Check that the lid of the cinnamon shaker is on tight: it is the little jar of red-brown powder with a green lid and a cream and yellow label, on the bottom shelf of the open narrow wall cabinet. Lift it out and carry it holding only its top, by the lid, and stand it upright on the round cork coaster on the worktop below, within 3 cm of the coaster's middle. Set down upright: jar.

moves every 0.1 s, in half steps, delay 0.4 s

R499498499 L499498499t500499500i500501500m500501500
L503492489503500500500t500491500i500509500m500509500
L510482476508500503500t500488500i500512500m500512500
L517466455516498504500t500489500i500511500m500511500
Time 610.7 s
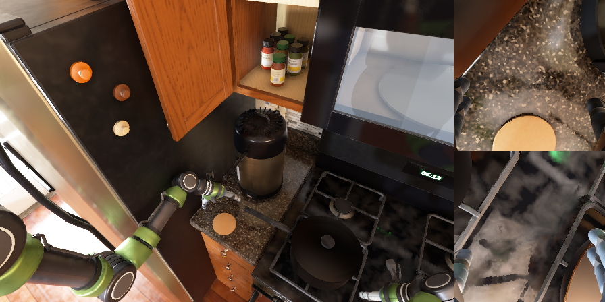C547 R601712300526592530596473502126t500425646i512574647m488574647e528657241 L473721389514597521599485503126t500575645i512426647m488426647e408666299

L520446435524498504500t500489500i500511500m500511500
L514424424531498506500t500489500i500511500m500511500
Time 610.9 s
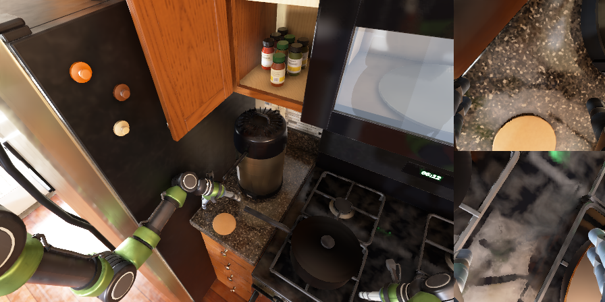C547 R601712300526592530596473502126t500425646i512574647m488574647e528657241 L473721388514597522599485503121t500570646i512432647m488432647e408666299

L505402421535500504500t500489500i500511500m500511500
L497384432537502503500t500489500i500511500m500511500
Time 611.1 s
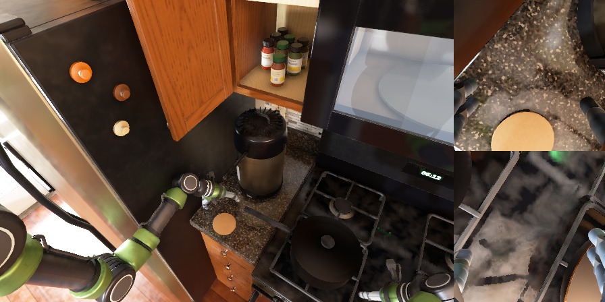C547 R601712300526592530596473502126t500425646i512574647m488574647e528657241 L475718384513596526599486503107t500563646i512439647m488439647e407666296

L496372448534504500500t500489500i500511500m500511500
L501366470531506500500t500489500i500511500m500511500
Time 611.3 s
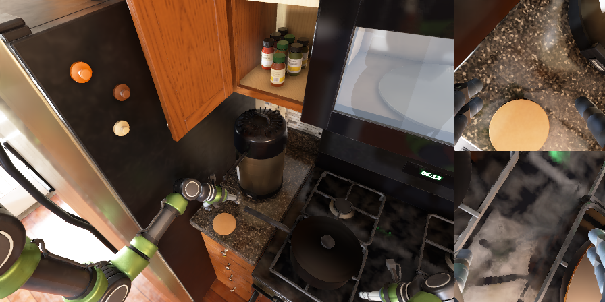C547 R601712300526592530596473502126t500425646i512574647m488574647e528657241 L476711378511593535599487502093t500556646i512446647m488446647e404667289

L511362486528510500500t500490500i500510500m500510500
L521364501527510501500t500494499i500505499m500505499
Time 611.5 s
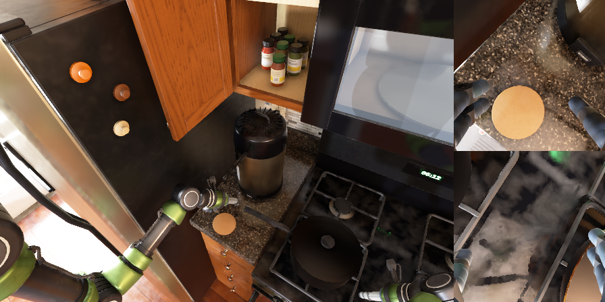C547 R601712300526592530596473502126t500425646i512574647m488574647e528657241 L476701373511589545599488500080t500549646i512452647m488452647e400667283

L531364511524512501500t500497500i500503500m500503500
L538368521521512501500t500494499i500505499m500505499
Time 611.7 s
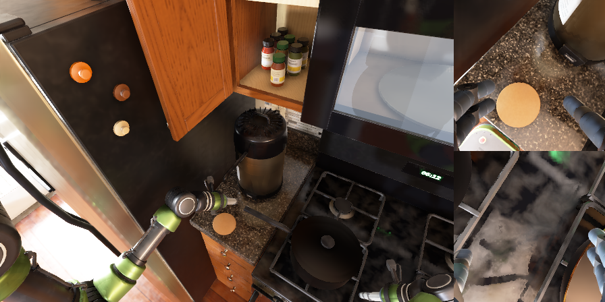C547 R601712300526592530596473502126t500425646i512574647m488574647e528657241 L476693371511586550599488498070t500544646i512457647m488457647e397667280

L542368528520514503500t500486498i500511499m500511499
L545372534520514503500t500496500i500503500m500503500
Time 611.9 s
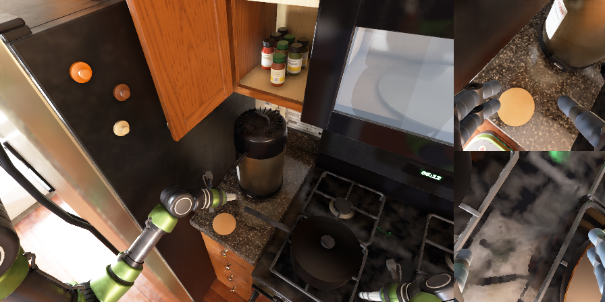C547 R601712300526592530596473502126t500425646i512574647m488574647e528657241 L478679371513580558599489493060t500538645i512462646m488462646e398667280

L548372537518514504500t500504501i500498501m500498501
L550374538517512503500
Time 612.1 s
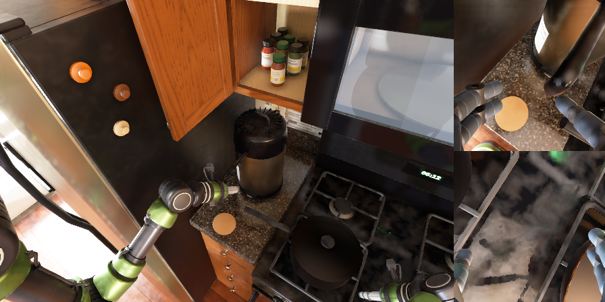C547 R601712300526592530596473502126t500425646i512574647m488574647e528657241 L482668373515577562599490489054t500536645i512465646m488465646e401667284

L550376541517512503500
L551378545516514504500t500502500
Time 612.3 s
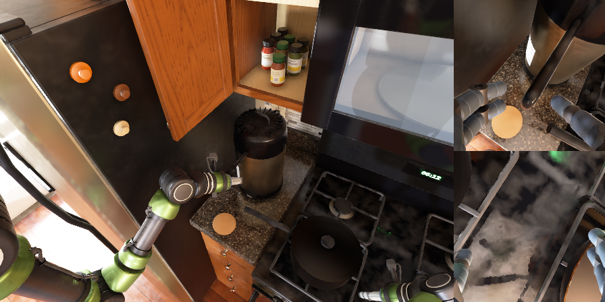C547 R601712300526592530596473502126t500425646i512574647m488574647e528657241 L486657376517573566598491485045t500530645i512468646m488468646e407667290

L552380547516514504500
L554380551516514504500
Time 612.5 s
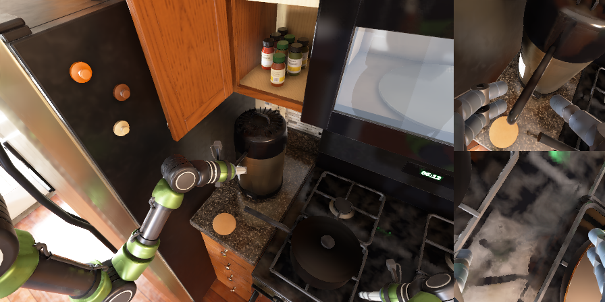C547 R601712300526592530596473502126t500425646i512574647m488574647e528657241 L489649379518571568598493482053t500535646i512466647m488466647e414665297

L554382554516514504500
L555384558514514506500
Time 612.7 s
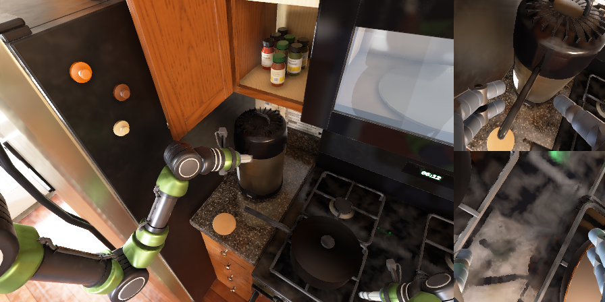C547 R601712300526592530596473502126t500425646i512574647m488574647e528657241 L494639382520568571597495478055t500537646i512465647m488465647e421663304

L557386559514516506500
L558390564514516506500
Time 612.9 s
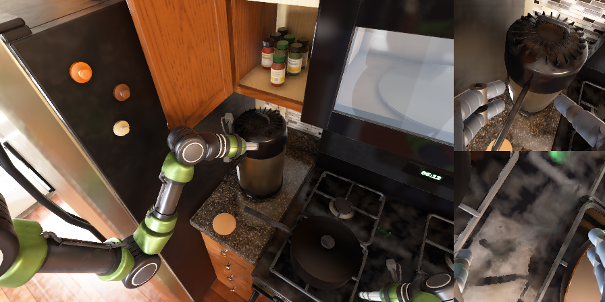C547 R601712300526592530596473502126t500425646i512574647m488574647e528657241 L499629386522565573596497474055t500537646i512465647m488465647e429658311

L558394569516516507500
L560402576516516507500
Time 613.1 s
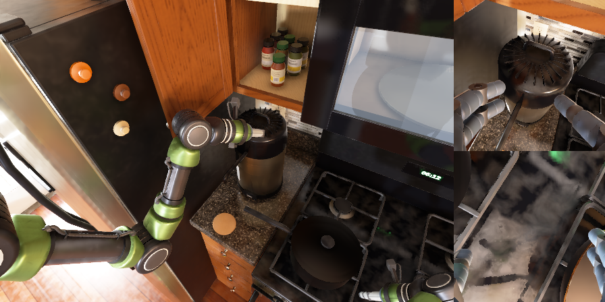C547 R601712300526592530596473502126t500425646i512574647m488574647e528657241 L505618393524562575595501469055t500537646i512465647m488465647e436653318

L560412582516516507500
L557426582513514507500
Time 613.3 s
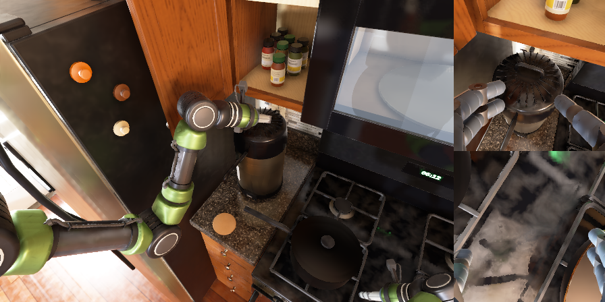C547 R601712300526592530596473502126t500425646i512574647m488574647e528657241 L510609398526559576593504464055t500537646i512465647m488465647e442647325

L551442579511514506500
L541458569508512506500
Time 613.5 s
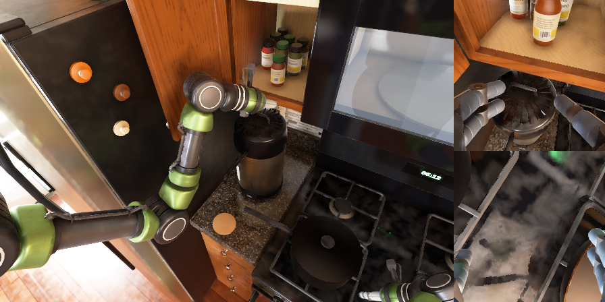C547 R601712300526592530596473502126t500425646i512574647m488574647e528657241 L514602403528557577592507462056t500537646i512465647m488465647e447639331

L533472555507510504500
L521484538506506503500
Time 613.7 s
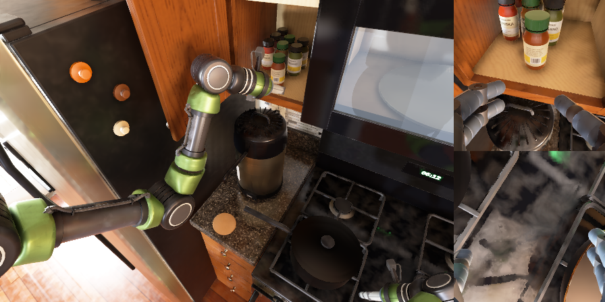C547 R601712300526592530596473502126t500425646i512574647m488574647e528657241 L520596410530555578590510458056t500537646i512465647m488465647e451632336

hold
L501496507
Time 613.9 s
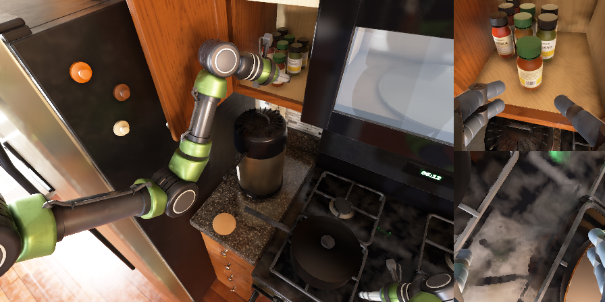C547 R601712300526592530596473502126t500425646i512574647m488574647e528657241 L525591418532553578588514454056t500537646i512465647m488465647e453626340

hold
hold
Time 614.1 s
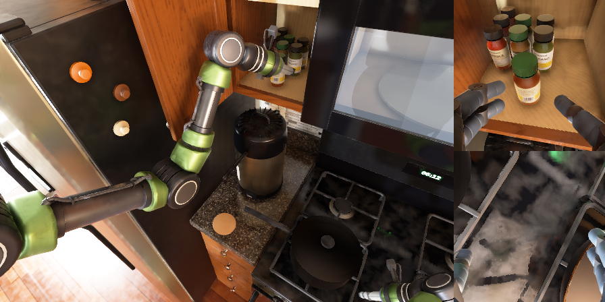C547 R601712300526592530596473502126t500425646i512574647m488574647e528657241 L527590421533553578587515453056t500537646i512465647m488465647e454623342

hold
hold
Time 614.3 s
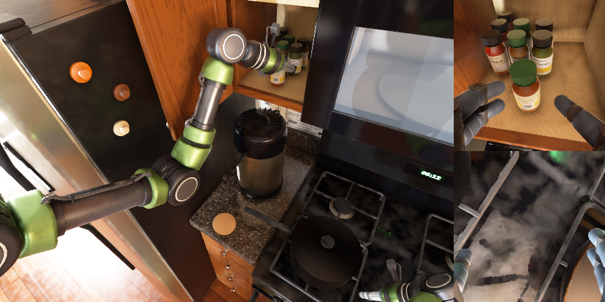C547 R601712300526592530596473502126t500425646i512574647m488574647e528657241 L527590421533552579587516453056t500537646i512465647m488465647e454622343

hold
L493498499
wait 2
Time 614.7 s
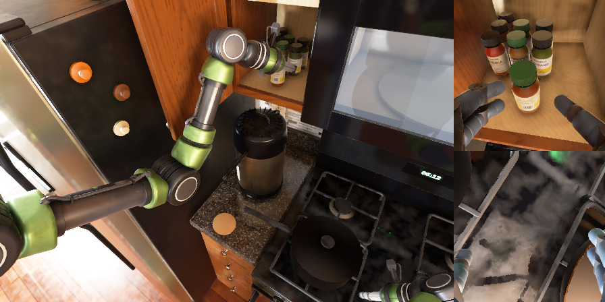C547 R601712300526592530596473502126t500425646i512574647m488574647e528657241 L527590421533552579587516453056t500537646i512465647m488465647e454622343

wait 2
L499496507500502500500
L503496517503504500500
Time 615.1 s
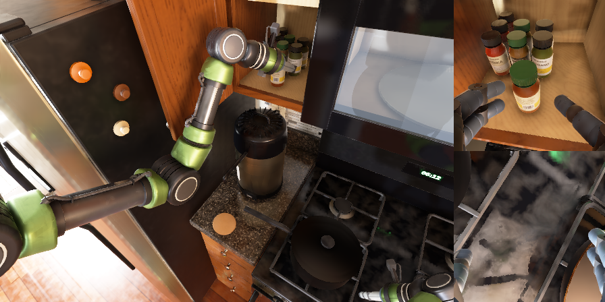C547 R601712300526592530596473502126t500425646i512574647m488574647e528657241 L527590421533552579587516453056t500537646i512465647m488465647e454622343

L507496530504504501500
L510496538506506503500
L511496540504506504500
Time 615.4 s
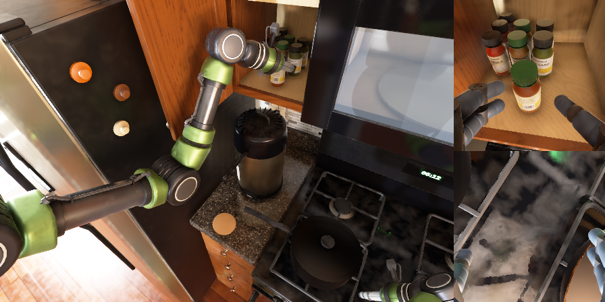C547 R601712300526592530596473502126t500425646i512574647m488574647e528657241 L527590421533552579587516453056t500537646i512465647m488465647e454622343

L510496538503506503500
L509496531504504501500
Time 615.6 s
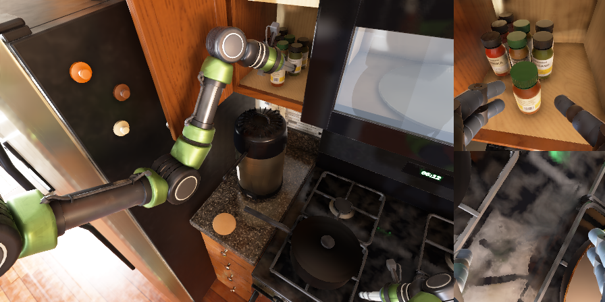C547 R601712300526592530596473502126t500425646i512574647m488574647e528657241 L528590423534552579586516452056t500537646i512465647m488465647e454621344

L504496524
L501496513503502500500
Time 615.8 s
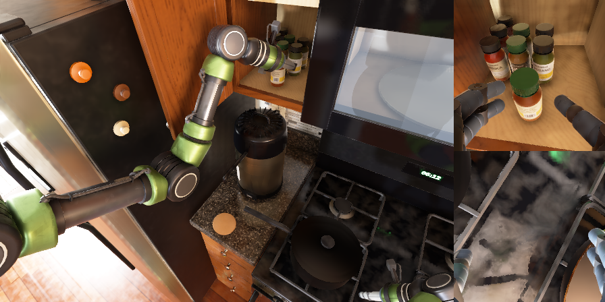C547 R601712300526592530596473502126t500425646i512574647m488574647e528657241 L529590427535551579585518451056t500537646i512465647m488465647e454619346

hold
L497498500
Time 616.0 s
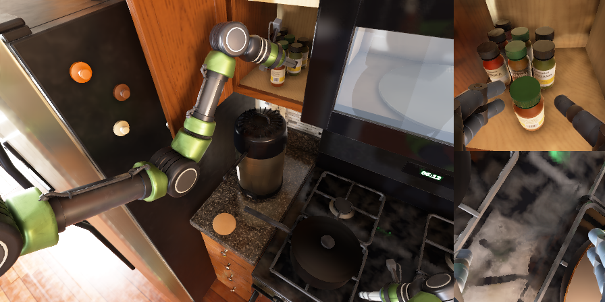C547 R601712300526592530596473502126t500425646i512574647m488574647e528657241 L530589430536550579584519450056t500537646i512465647m488465647e454617347

hold
hold
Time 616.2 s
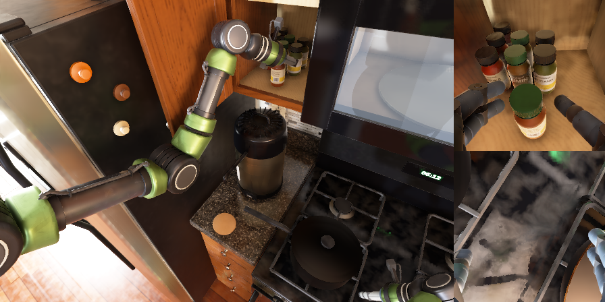C547 R601712300526592530596473502126t500425646i512574647m488574647e528657241 L531589432536550579584520449056t500537646i512465647m488465647e454616348

Lt500491500i500509500m500509500
Lt500488500i500512500m500512500
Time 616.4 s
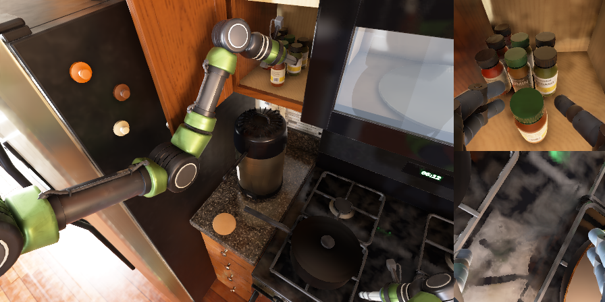C547 R601712300526592530596473502126t500425646i512574647m488574647e528657241 L531589432536549579584520449056t500537646i512465647m488465647e454616348

Lt500488500i500513500m500513500
Lt500497499i500502499m500502499
Lt500492498i500506498m500506498
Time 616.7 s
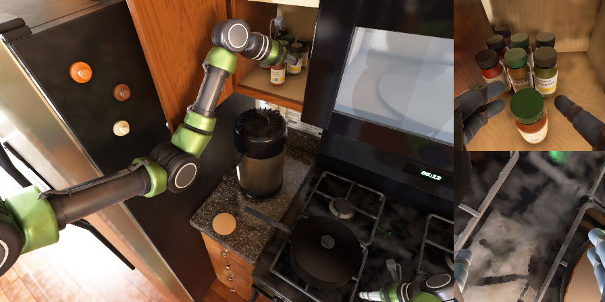C547 R601712300526592530596473502126t500425646i512574647m488574647e528657241 L531589432536550579584520449048t500533646i512468647m488468647e454616348

Lt500488496i500509497m500510497
Lt500484495i500512497m500513497
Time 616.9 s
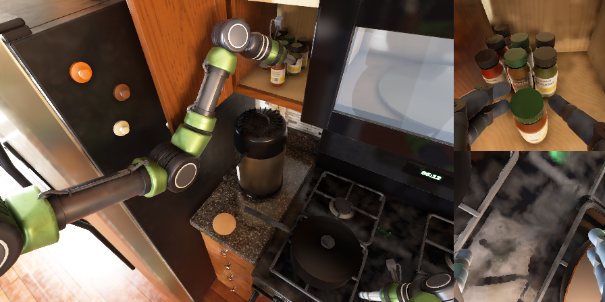C547 R601712300526592530596473502126t500425646i512574647m488574647e528657241 L531589432536550579584520449035t500527646i512475647m488475647e454616348

Lt500487496
Li500505499m500516496
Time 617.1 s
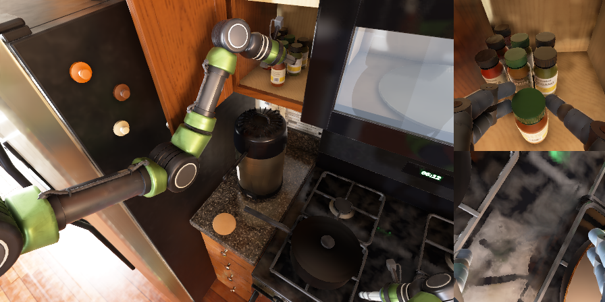C547 R601712300526592530596473502126t500425646i512574647m488574647e528657241 L531589432536550579584520449033t500525645i512476646m488475646e454616348

Li500503500m500519495
Li500502500
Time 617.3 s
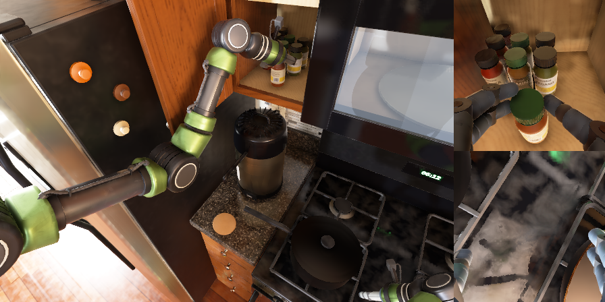C547 R601712300526592530596473502126t500425646i512574647m488574647e528657241 L531589432536550579584520449026t500522644i512483644m488474647e454616348

hold
Lt500491498m500516496
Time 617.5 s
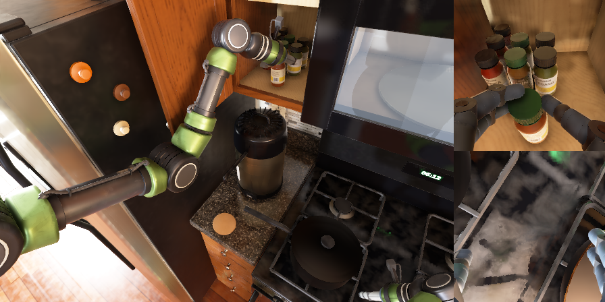C547 R601712300526592530596473502126t500425646i512574647m488574647e528657241 L531589432536550579584520449023t500520644i512488643m488473647e454616348

Li500499500m500515496
Lt500493498m500514496
L496492499i500498501
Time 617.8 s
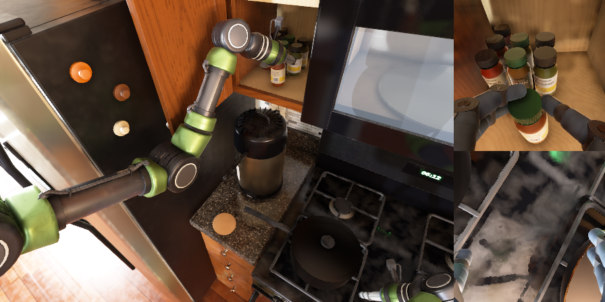C547 R601712300526592530596473502126t500425646i512574647m488574647e528657241 L531589432536550579584520449023t500520644i512489644m488474647e454616348

L496486496t500494499i500498501m500513497
L491482486i500498501
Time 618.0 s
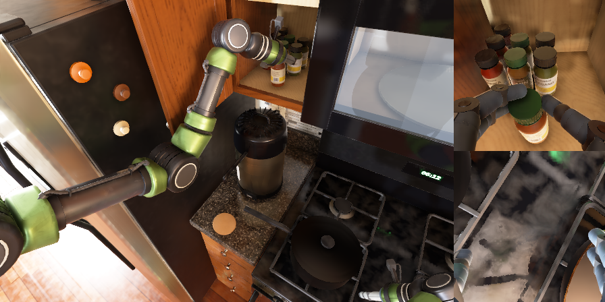C547 R601712300526592530596473502126t500425646i512574647m488574647e528657241 L531589432536550579584520449023t500521644i512489644m488474647e454616348

L490484473t500494498m500514496
L487486462500498500500t500494498i500498500m500512497
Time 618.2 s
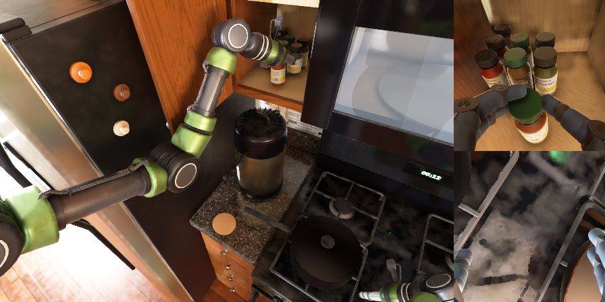C547 R601712300526592530596473502126t500425646i512574647m488574647e528657241 L531589432536550579584520449023t500521645i512488644m488474647e454616348

L487486459t500495498m500511497
L489488469
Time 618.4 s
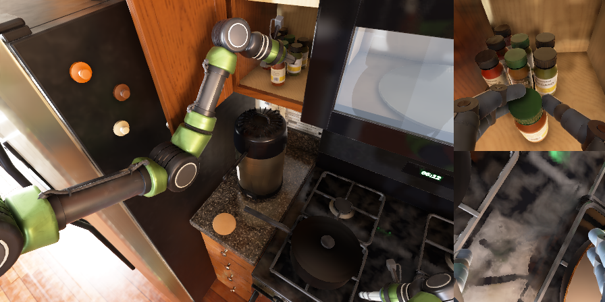C547 R601712300526592530596473502126t500425646i512574647m488574647e528657241 L531588432536550579584520449025t500522645i512487644m488474647e454615348

Lt500494498m500513496
Lt500492498i500501500m500514496
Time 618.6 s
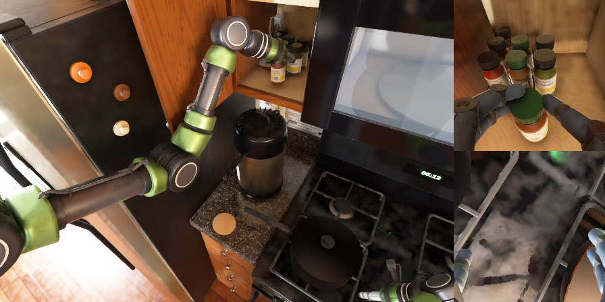C547 R601712300526592530596473502126t500425646i512574647m488574647e528657241 L530587429536550579584520449025t500522645i512486645m488474647e455616347

Lt500490498i500502500m500515496
Lt500490497
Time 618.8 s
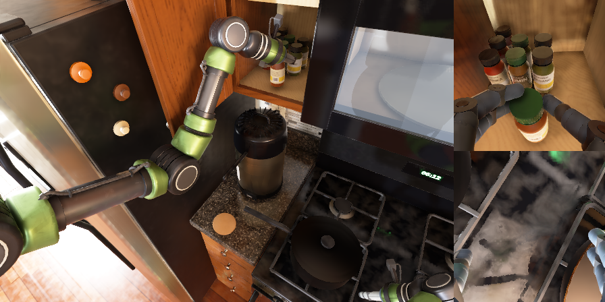C547 R601712300526592530596473502126t500425646i512574647m488574647e528657241 L529586427536549579584520450026t500522645i512485644m488475647e455617346

Li500502499
L491494489t500492498i500501500m500513497
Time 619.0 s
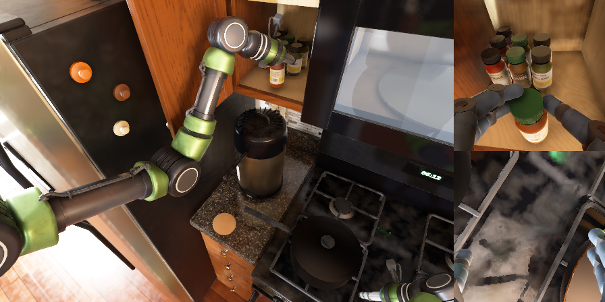C547 R601712300526592530596473502126t500425646i512574647m488574647e528657241 L529585425536550579584520450026t500522645i512485644m488475647e455617346

L484488470t500493498i500499500
L476484445500498500500t500494499m500512497
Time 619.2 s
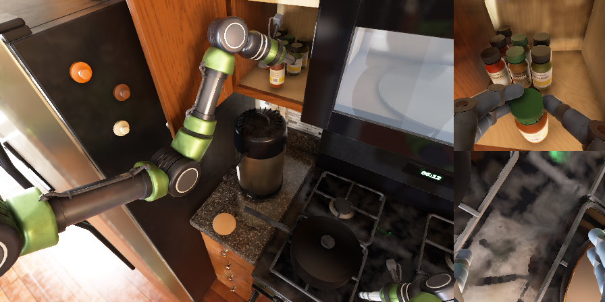C547 R601712300526592530596473502126t500425646i512574647m488574647e528657241 L529586425535550579584520450025t500522645i512486644m488475647e455617346

L466480421i500498501
L457490401500496500500t500495499
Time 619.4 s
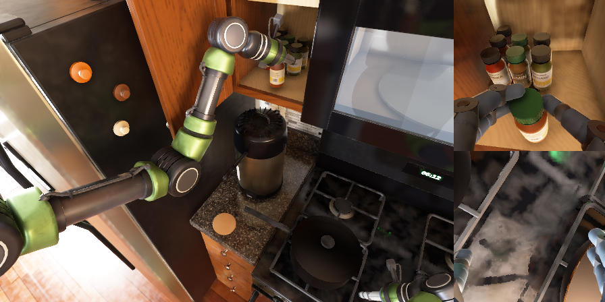C547 R601712300526592530596473502126t500425646i512574647m488574647e528657241 L529586425535550579584520450024t500522645i512487644m488474647e455618346

L450508388500496500500m500511497
L449534384500496500500i500499500
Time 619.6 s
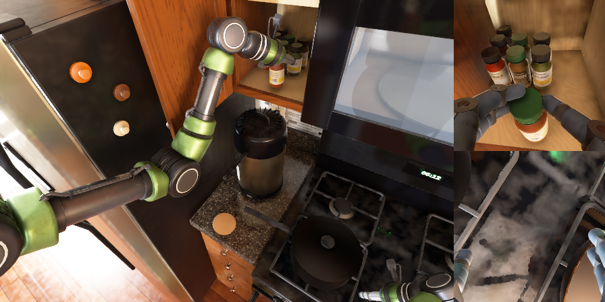C547 R601712300526592530596473502126t500425646i512574647m488574647e528657241 L528585423536550579584520450024t500522645i512487644m488474648e455619344

L449558390t500496499i500498500m500510497
L452580398500496500500
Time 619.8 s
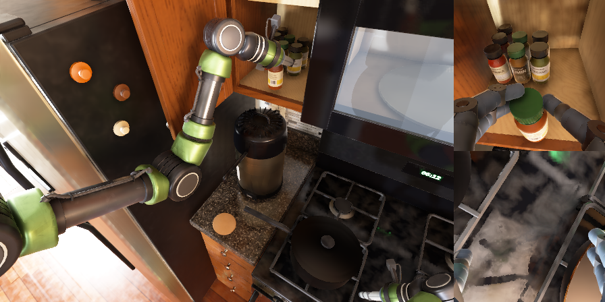C547 R601712300526592530596473502126t500425646i512574647m488574647e528657241 L525583417535550580585520450025t500522646i512486645m488475648e455622342

L453594408
L455602415t500494498m500511497
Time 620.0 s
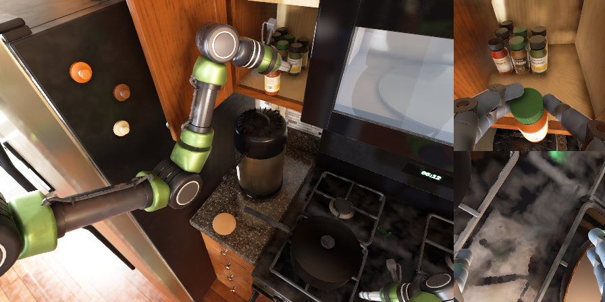C547 R601712300526592530596473502126t500425646i512574647m488574647e528657241 L522584407534549580585520451026t500522646i512485645m488475647e455628337

L456606419499498501500t500493498i500501500
L457610424t500492498i500502500m500512497
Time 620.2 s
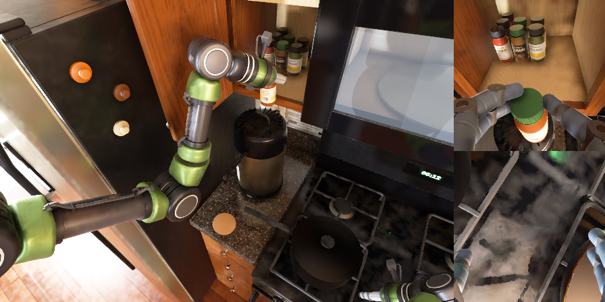C547 R601712300526592530596473502126t500425646i512574647m488574647e528657241 L518589398534549580585520452027t500523646i512484645m488475647e452635331

L457614427499498501500
L456616431500498500500
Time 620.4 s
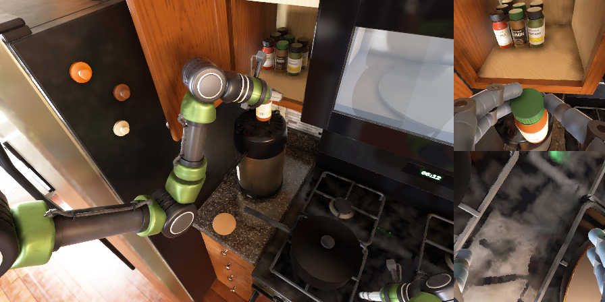C547 R601712300526592530596473502126t500425646i512574647m488574647e528657241 L513600389533549581586520453027t500523646i512483645m488475647e447644324

L456616434t500493498m500511497
L455616438500498500500
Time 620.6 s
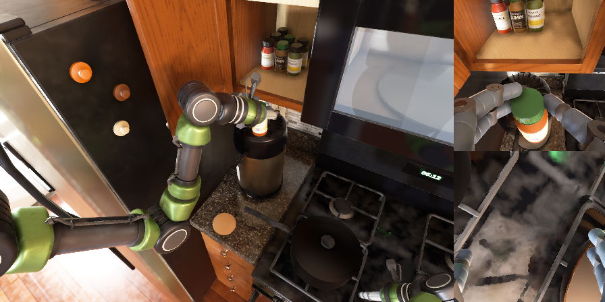C547 R601712300526592530596473502126t500425646i512574647m488574647e528657241 L511606384532549581586520453027t500523646i512484645m488475647e441651317

L453618442t500495498i500499500m500510497
L453620445500496500500
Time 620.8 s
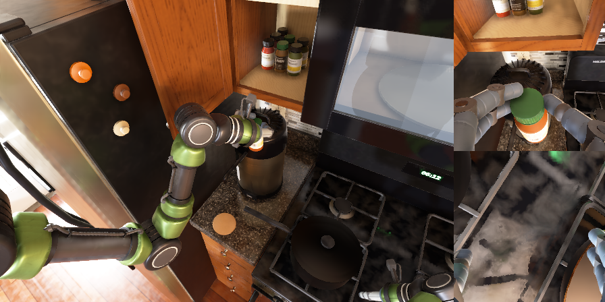C547 R601712300526592530596473502126t500425646i512574647m488574647e528657241 L508616378532550581586520454026t500523646i512485645m488475647e434657309

L452620449i500498500
L449622455t500493499i500500499m500511497
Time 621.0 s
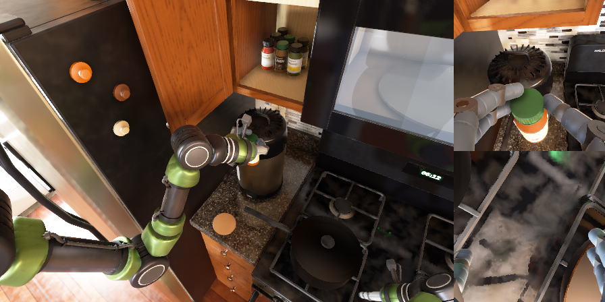C547 R601712300526592530596473502126t500425646i512574647m488574647e528657241 L504626373532549581586520454026t500523646i512485645m488475647e425662301

L448624462499498501500t500491497i500502499m500513496
L446626472499496501500t500489497i500503499m500514496
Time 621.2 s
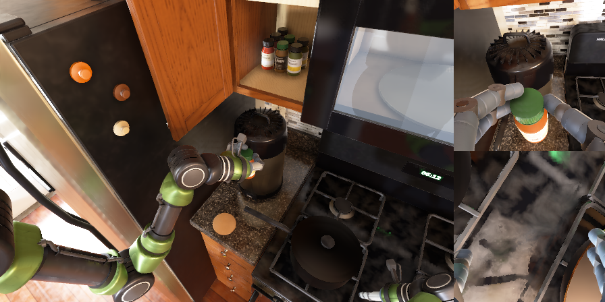C547 R601712300526592530596473502126t500425646i512574647m488574647e528657241 L500638367531550581587520455026t500523645i512485645m488475647e415666293

L446626483500494500500t500490497
L448628499500494500500
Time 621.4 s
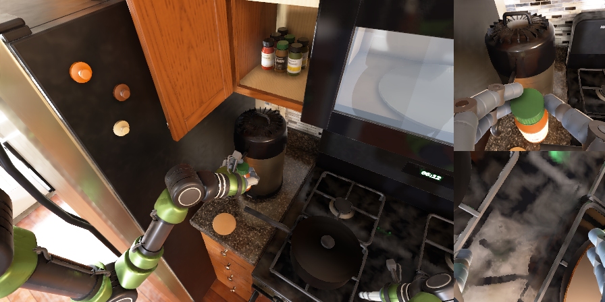C547 R601712300526592530596473502126t500425646i512574647m488574647e528657241 L496648363530549582587520456027t500523645i512484645m488476647e405667286

L449628511499492499500m500513496
L453624524500492500500
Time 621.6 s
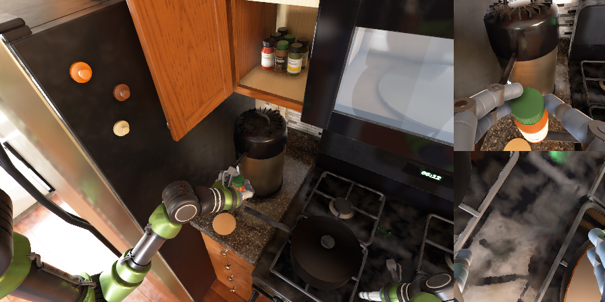C547 R601712300526592530596473502126t500425646i512574647m488574647e528657241 L493656361530550581587520456026t500523645i512485644m488475647e396667280

L458618531500490500500t500492498i500499501
L463608531500492500500
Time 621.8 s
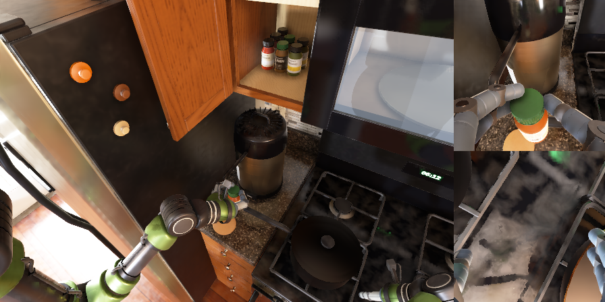C547 R601712300526592530596473502126t500425646i512574647m488574647e528657241 L488670360528550582588520458025t500522645i512487644m488475647e389666276

L470594527500492500500
L479578518m500512497
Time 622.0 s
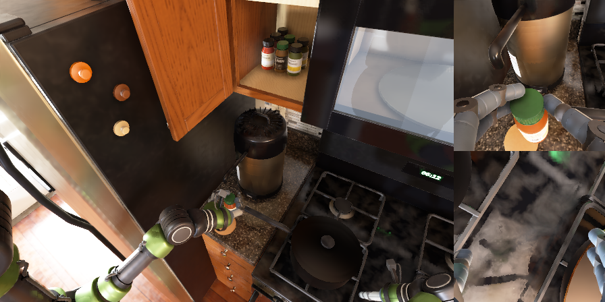C547 R601712300526592530596473502126t500425646i512574647m488574647e528657241 L484680362526550583589520460025t500522645i512487644m488475647e385665272

L487558510t500493498
L493538504
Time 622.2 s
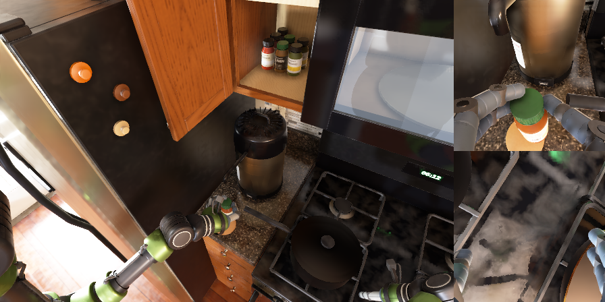C547 R601712300526592530596473502126t500425646i512574647m488574647e528657241 L481690365524550583590520462025t500523645i512486645m488475647e385665271

L496520499
Li500499500
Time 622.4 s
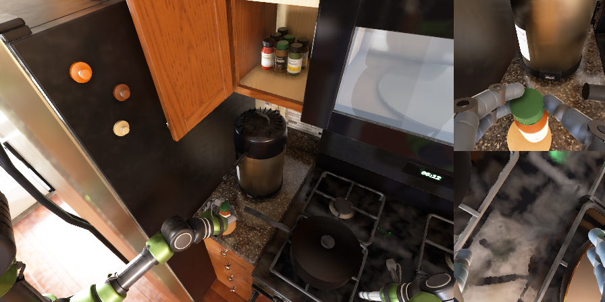C547 R601712300526592530596473502126t500425646i512574647m488574647e528657241 L479697367522550584591520464025t500523645i512486645m488475647e385665270

Lt500494499
hold
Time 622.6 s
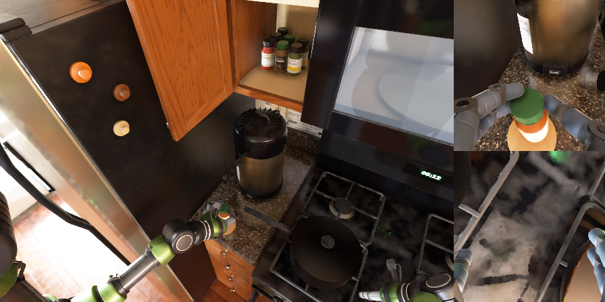C547 R601712300526592530596473502126t500425646i512574647m488574647e528657241 L478700368522550584591520464026t500523645i512485645m488475647e385665270

hold
hold
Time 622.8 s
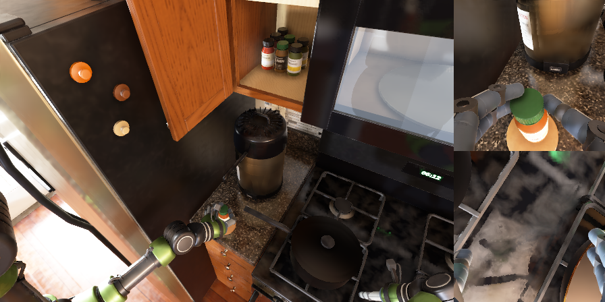C547 R601712300526592530596473502126t500425646i512574647m488574647e528657241 L478702368522550584591520464026t500523645i512485645m488475647e385665270

Lt500493498m500510497
L500498500
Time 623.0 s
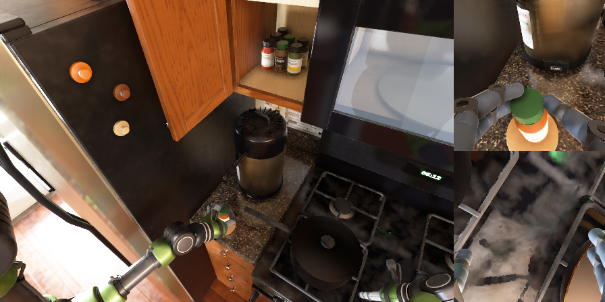C547 R601712300526592530596473502126t500425646i512574647m488574647e528657241 L478702367522550584591520464026t500523646i512485645m488476647e385665270

hold
L500498500501500499500t500494498i500499500
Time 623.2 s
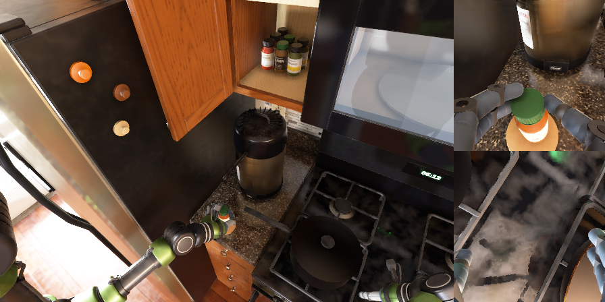C547 R601712300526592530596473502126t500425646i512574647m488574647e528657241 L478702367522550584591520464026t500523646i512485645m488476647e385665270

L499498499
hold
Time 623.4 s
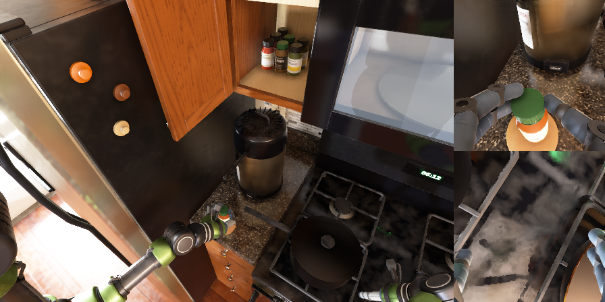C547 R601712300526592530596473502126t500425646i512574647m488574647e528657241 L478702367522550584591520464026t500523646i512485645m488476647e385665270

Lt500493498i500501500m500511497
Lt500491497m500512496
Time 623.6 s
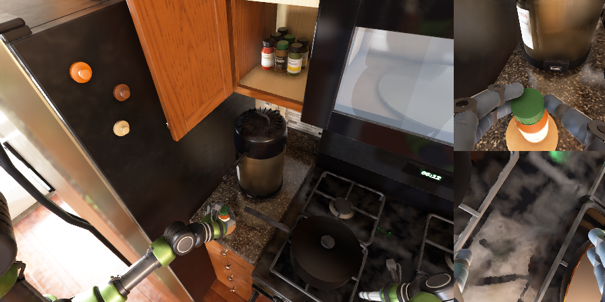C547 R601712300526592530596473502126t500425646i512574647m488574647e528657241 L478702368522550584591520464026t500523646i512485645m488476647e385665270

L496500499i500502499m500513496
L493502499t500491498
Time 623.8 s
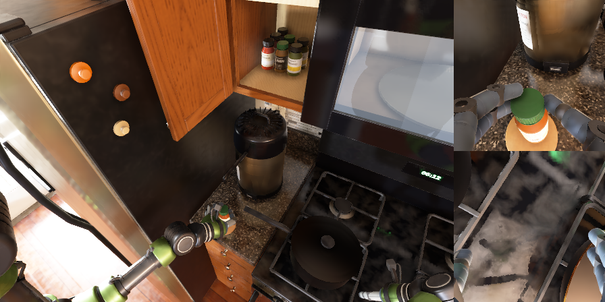C547 R601712300526592530596473502126t500425646i512574647m488574647e528657241 L478702368522550584591520464027t500523646i512484645m488476647e385665270

L490506499t500492498
L487508499i500501500
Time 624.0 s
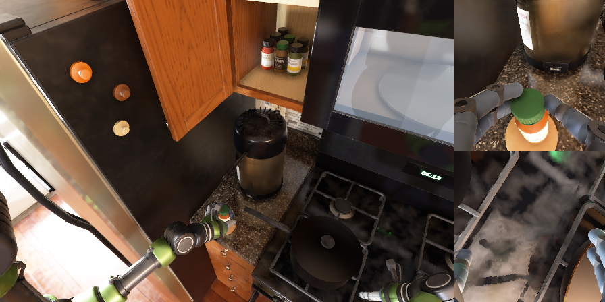C547 R601712300526592530596473502126t500425646i512574647m488574647e528657241 L478702368522550584591520464027t500523645i512484645m488476647e385665270

L486508497
L487508499
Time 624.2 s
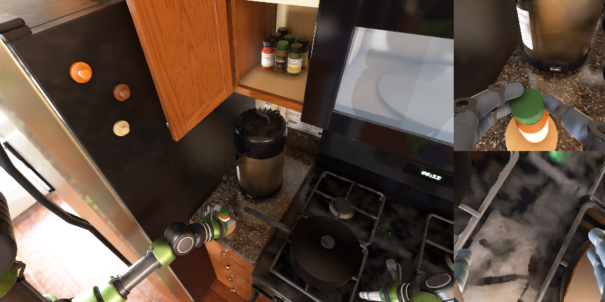C547 R601712300526592530596473502126t500425646i512574647m488574647e528657241 L478702368522550584591520464025t500523645i512485644m488475647e385665270

L492508500
L494510500
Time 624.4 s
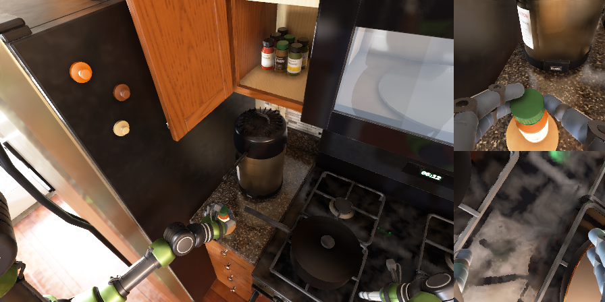C547 R601712300526592530596473502126t500425646i512574647m488574647e528657241 L478703368522550584591520464025t500523645i512486644m488475647e385665269

L497510500i500499500m500512496
L499508499t500493498
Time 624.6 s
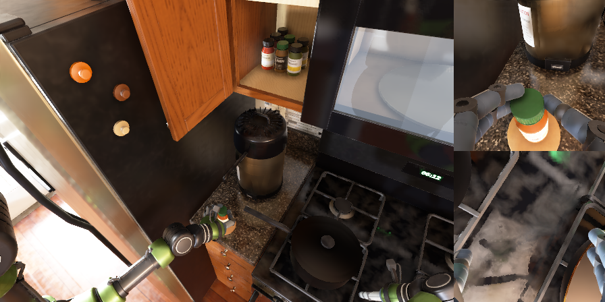C547 R601712300526592530596473502126t500425646i512574647m488574647e528657241 L477704367522550584591520464025t500523645i512486644m488475647e384665269

hold
L499498499t500492498m500513496
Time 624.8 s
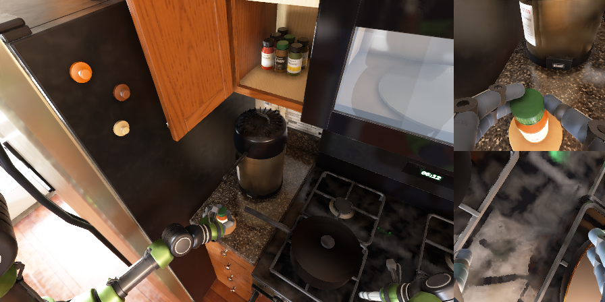C547 R601712300526592530596473502126t500425646i512574647m488574647e528657241 L476705368522550584591520464025t500523645i512486644m488475647e384665269

hold
hold
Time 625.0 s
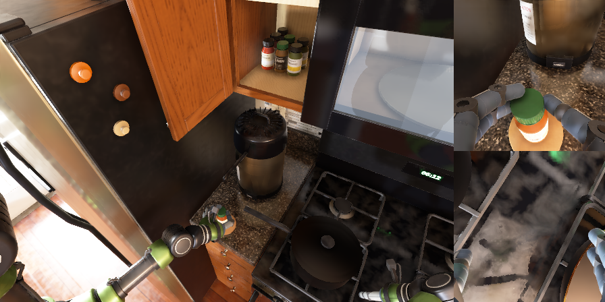C547 R601712300526592530596473502126t500425646i512574647m488574647e528657241 L476705368522549584591520464025t500523645i512486644m488475647e384665269

hold
hold
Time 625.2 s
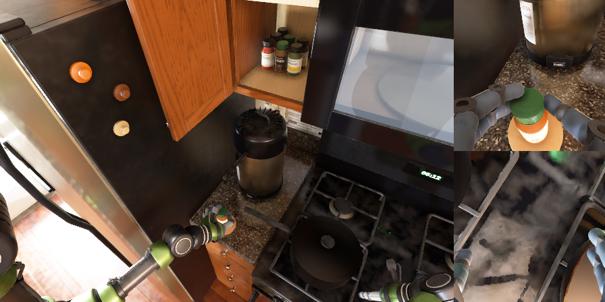C547 R601712300526592530596473502126t500425646i512574647m488574647e528657241 L476705368522549584591520464026t500523645i512486644m488475647e384665269

L497498497
Lt500494498m500511497
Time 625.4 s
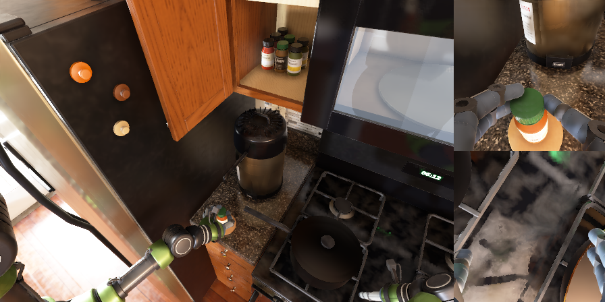C547 R601712300526592530596473502126t500425646i512574647m488574647e528657241 L476705368522550584591520464026t500523645i512485644m488475647e385665269

Lt500498499m500504499
L496498496t500501500i500499500m500499500
Lt500502500i500498500m500498500
L497498494t500503500i500496500m500497500
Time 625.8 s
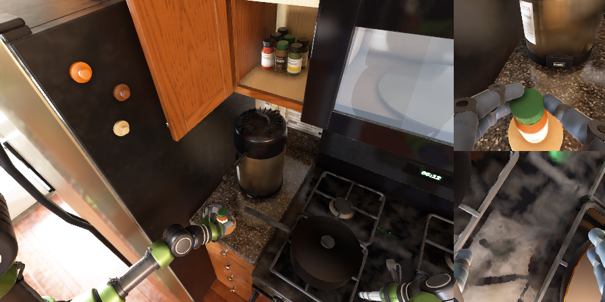C547 R601712300526592530596473502126t500425646i512574647m488574647e528657241 L476705368522550584591520464026t500523645i512485644m488475647e384665269

Lt500504500i500495500m500496500
L496498493t500510500i500485501m500490500
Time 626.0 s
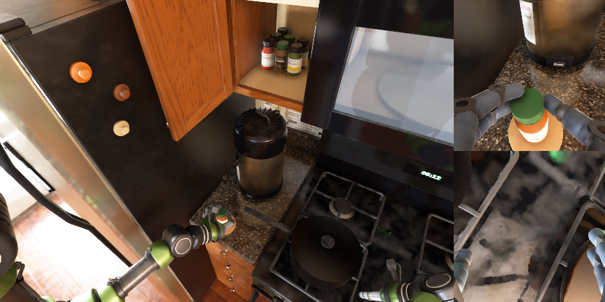C547 R601712300526592530596473502126t500425646i512574647m488574647e528657241 L476705367522550584591520464027t500524645i512485644m488475647e384665269

L491490486t500515500i500478502m500485500
L487480476t500513500m500489500
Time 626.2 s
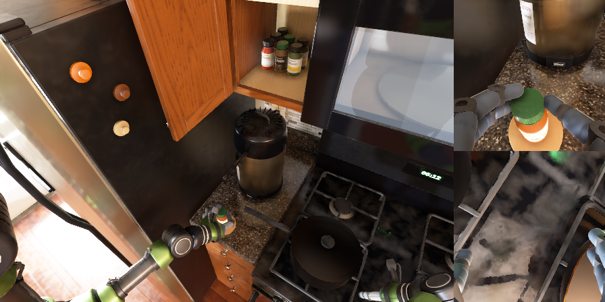C547 R601712300526592530596473502126t500425646i512574647m488574647e528657241 L476705367522550584591520464030t500525645i512484644m488473647e384665268

L483464460500498500500i500488501
L480450446
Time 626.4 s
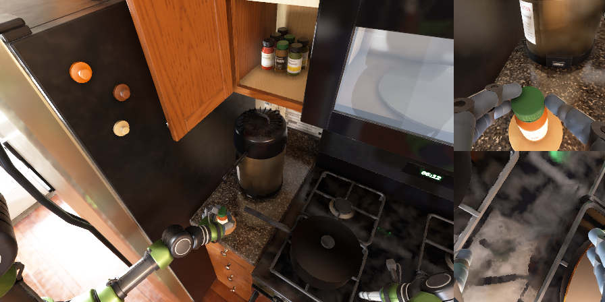C547 R601712300526592530596473502126t500425646i512574647m488574647e528657241 L476705367522550584591520464035t500527645i512481644m488471647e384665268

L480438435
L481432431500500500500
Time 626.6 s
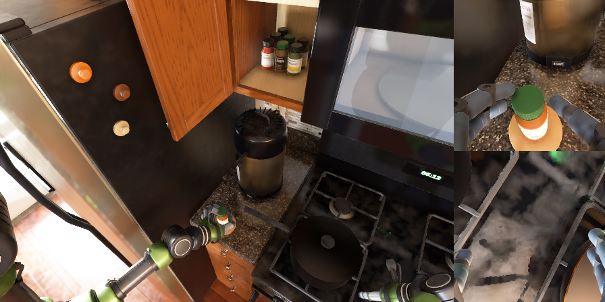C547 R601712300526592530596473502126t500425646i512574647m488574647e528657241 L475705366522550584591520464055t500537646i512468646m488462647e382664267

L486436435i500499500
L489446443
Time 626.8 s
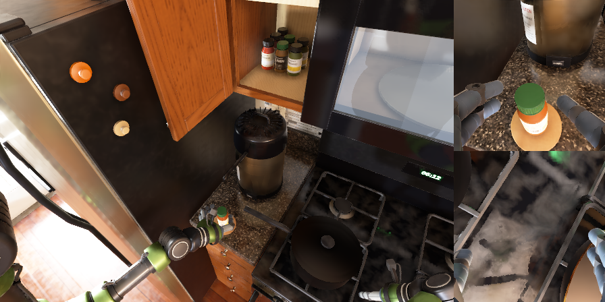C547 R601712300526592530596473502126t500425646i512574647m488574647e528657241 L474700361521550584591520465065t500541645i512461647m488459647e379663266

L493464462
L494480480
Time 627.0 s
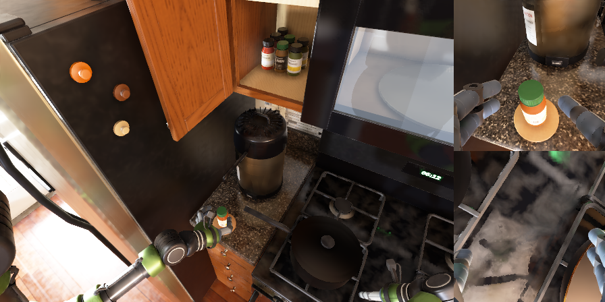C547 R601712300526592530596473502126t500425646i512574647m488574647e528657241 L472695356521550584591520465065t500542645i512460647m488459647e374661264

hold
hold
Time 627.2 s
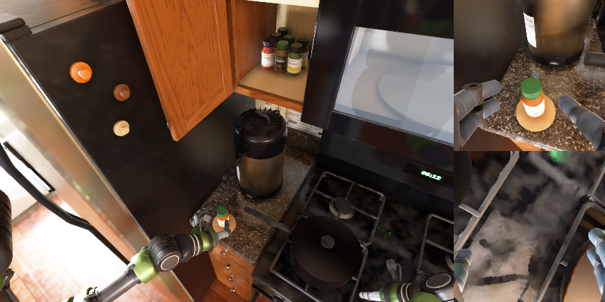C547 R601712300526592530596473502126t500425646i512574647m488574647e528657241 L471690351521550584591520465066t500542645i512460647m488459647e370660264

hold
hold
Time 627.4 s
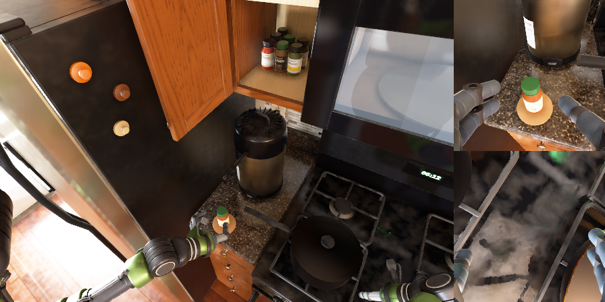C547 R601712300526592530596473502126t500425646i512574647m488574647e528657241 L471688348521550584591520465066t500542645i512460647m488459647e368660265

hold
hold
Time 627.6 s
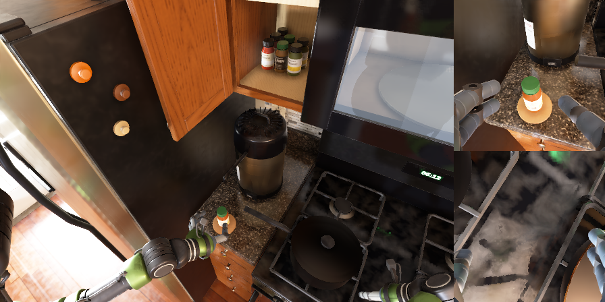C547 R601712300526592530596473502126t500425646i512574647m488574647e528657241 L471688348521550584591520465066t500542645i512460647m488459647e368659265

hold
hold
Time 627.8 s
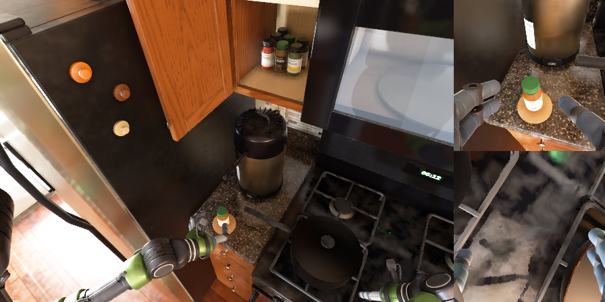C547 R601712300526592530596473502126t500425646i512574647m488574647e528657241 L471688348521550584591520465066t500542645i512460647m488459647e368659265

hold
hold
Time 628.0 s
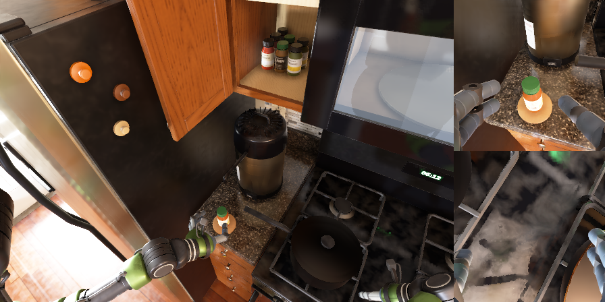C547 R601712300526592530596473502126t500425646i512574647m488574647e528657241 L471688348521550584591520465066t500542645i512460647m488459647e368659265

hold
hold
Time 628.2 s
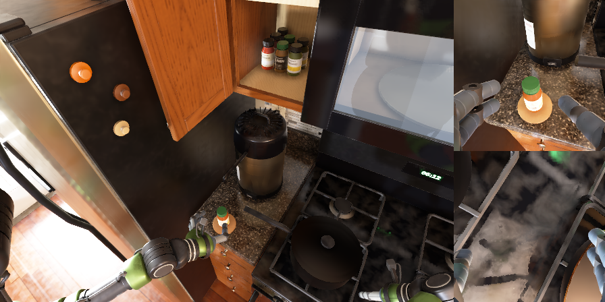C547 R601712300526592530596473502126t500425646i512574647m488574647e528657241 L471688348521550584591520465066t500542645i512460647m488459647e368659265

hold
hold
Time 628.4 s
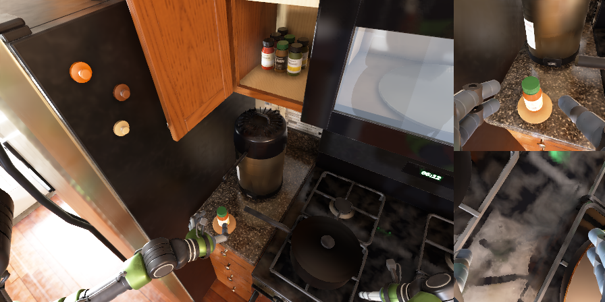C547 R601712300526592530596473502126t500425646i512574647m488574647e528657241 L471688348521550584591520465066t500542645i512460647m488459647e368659265

done
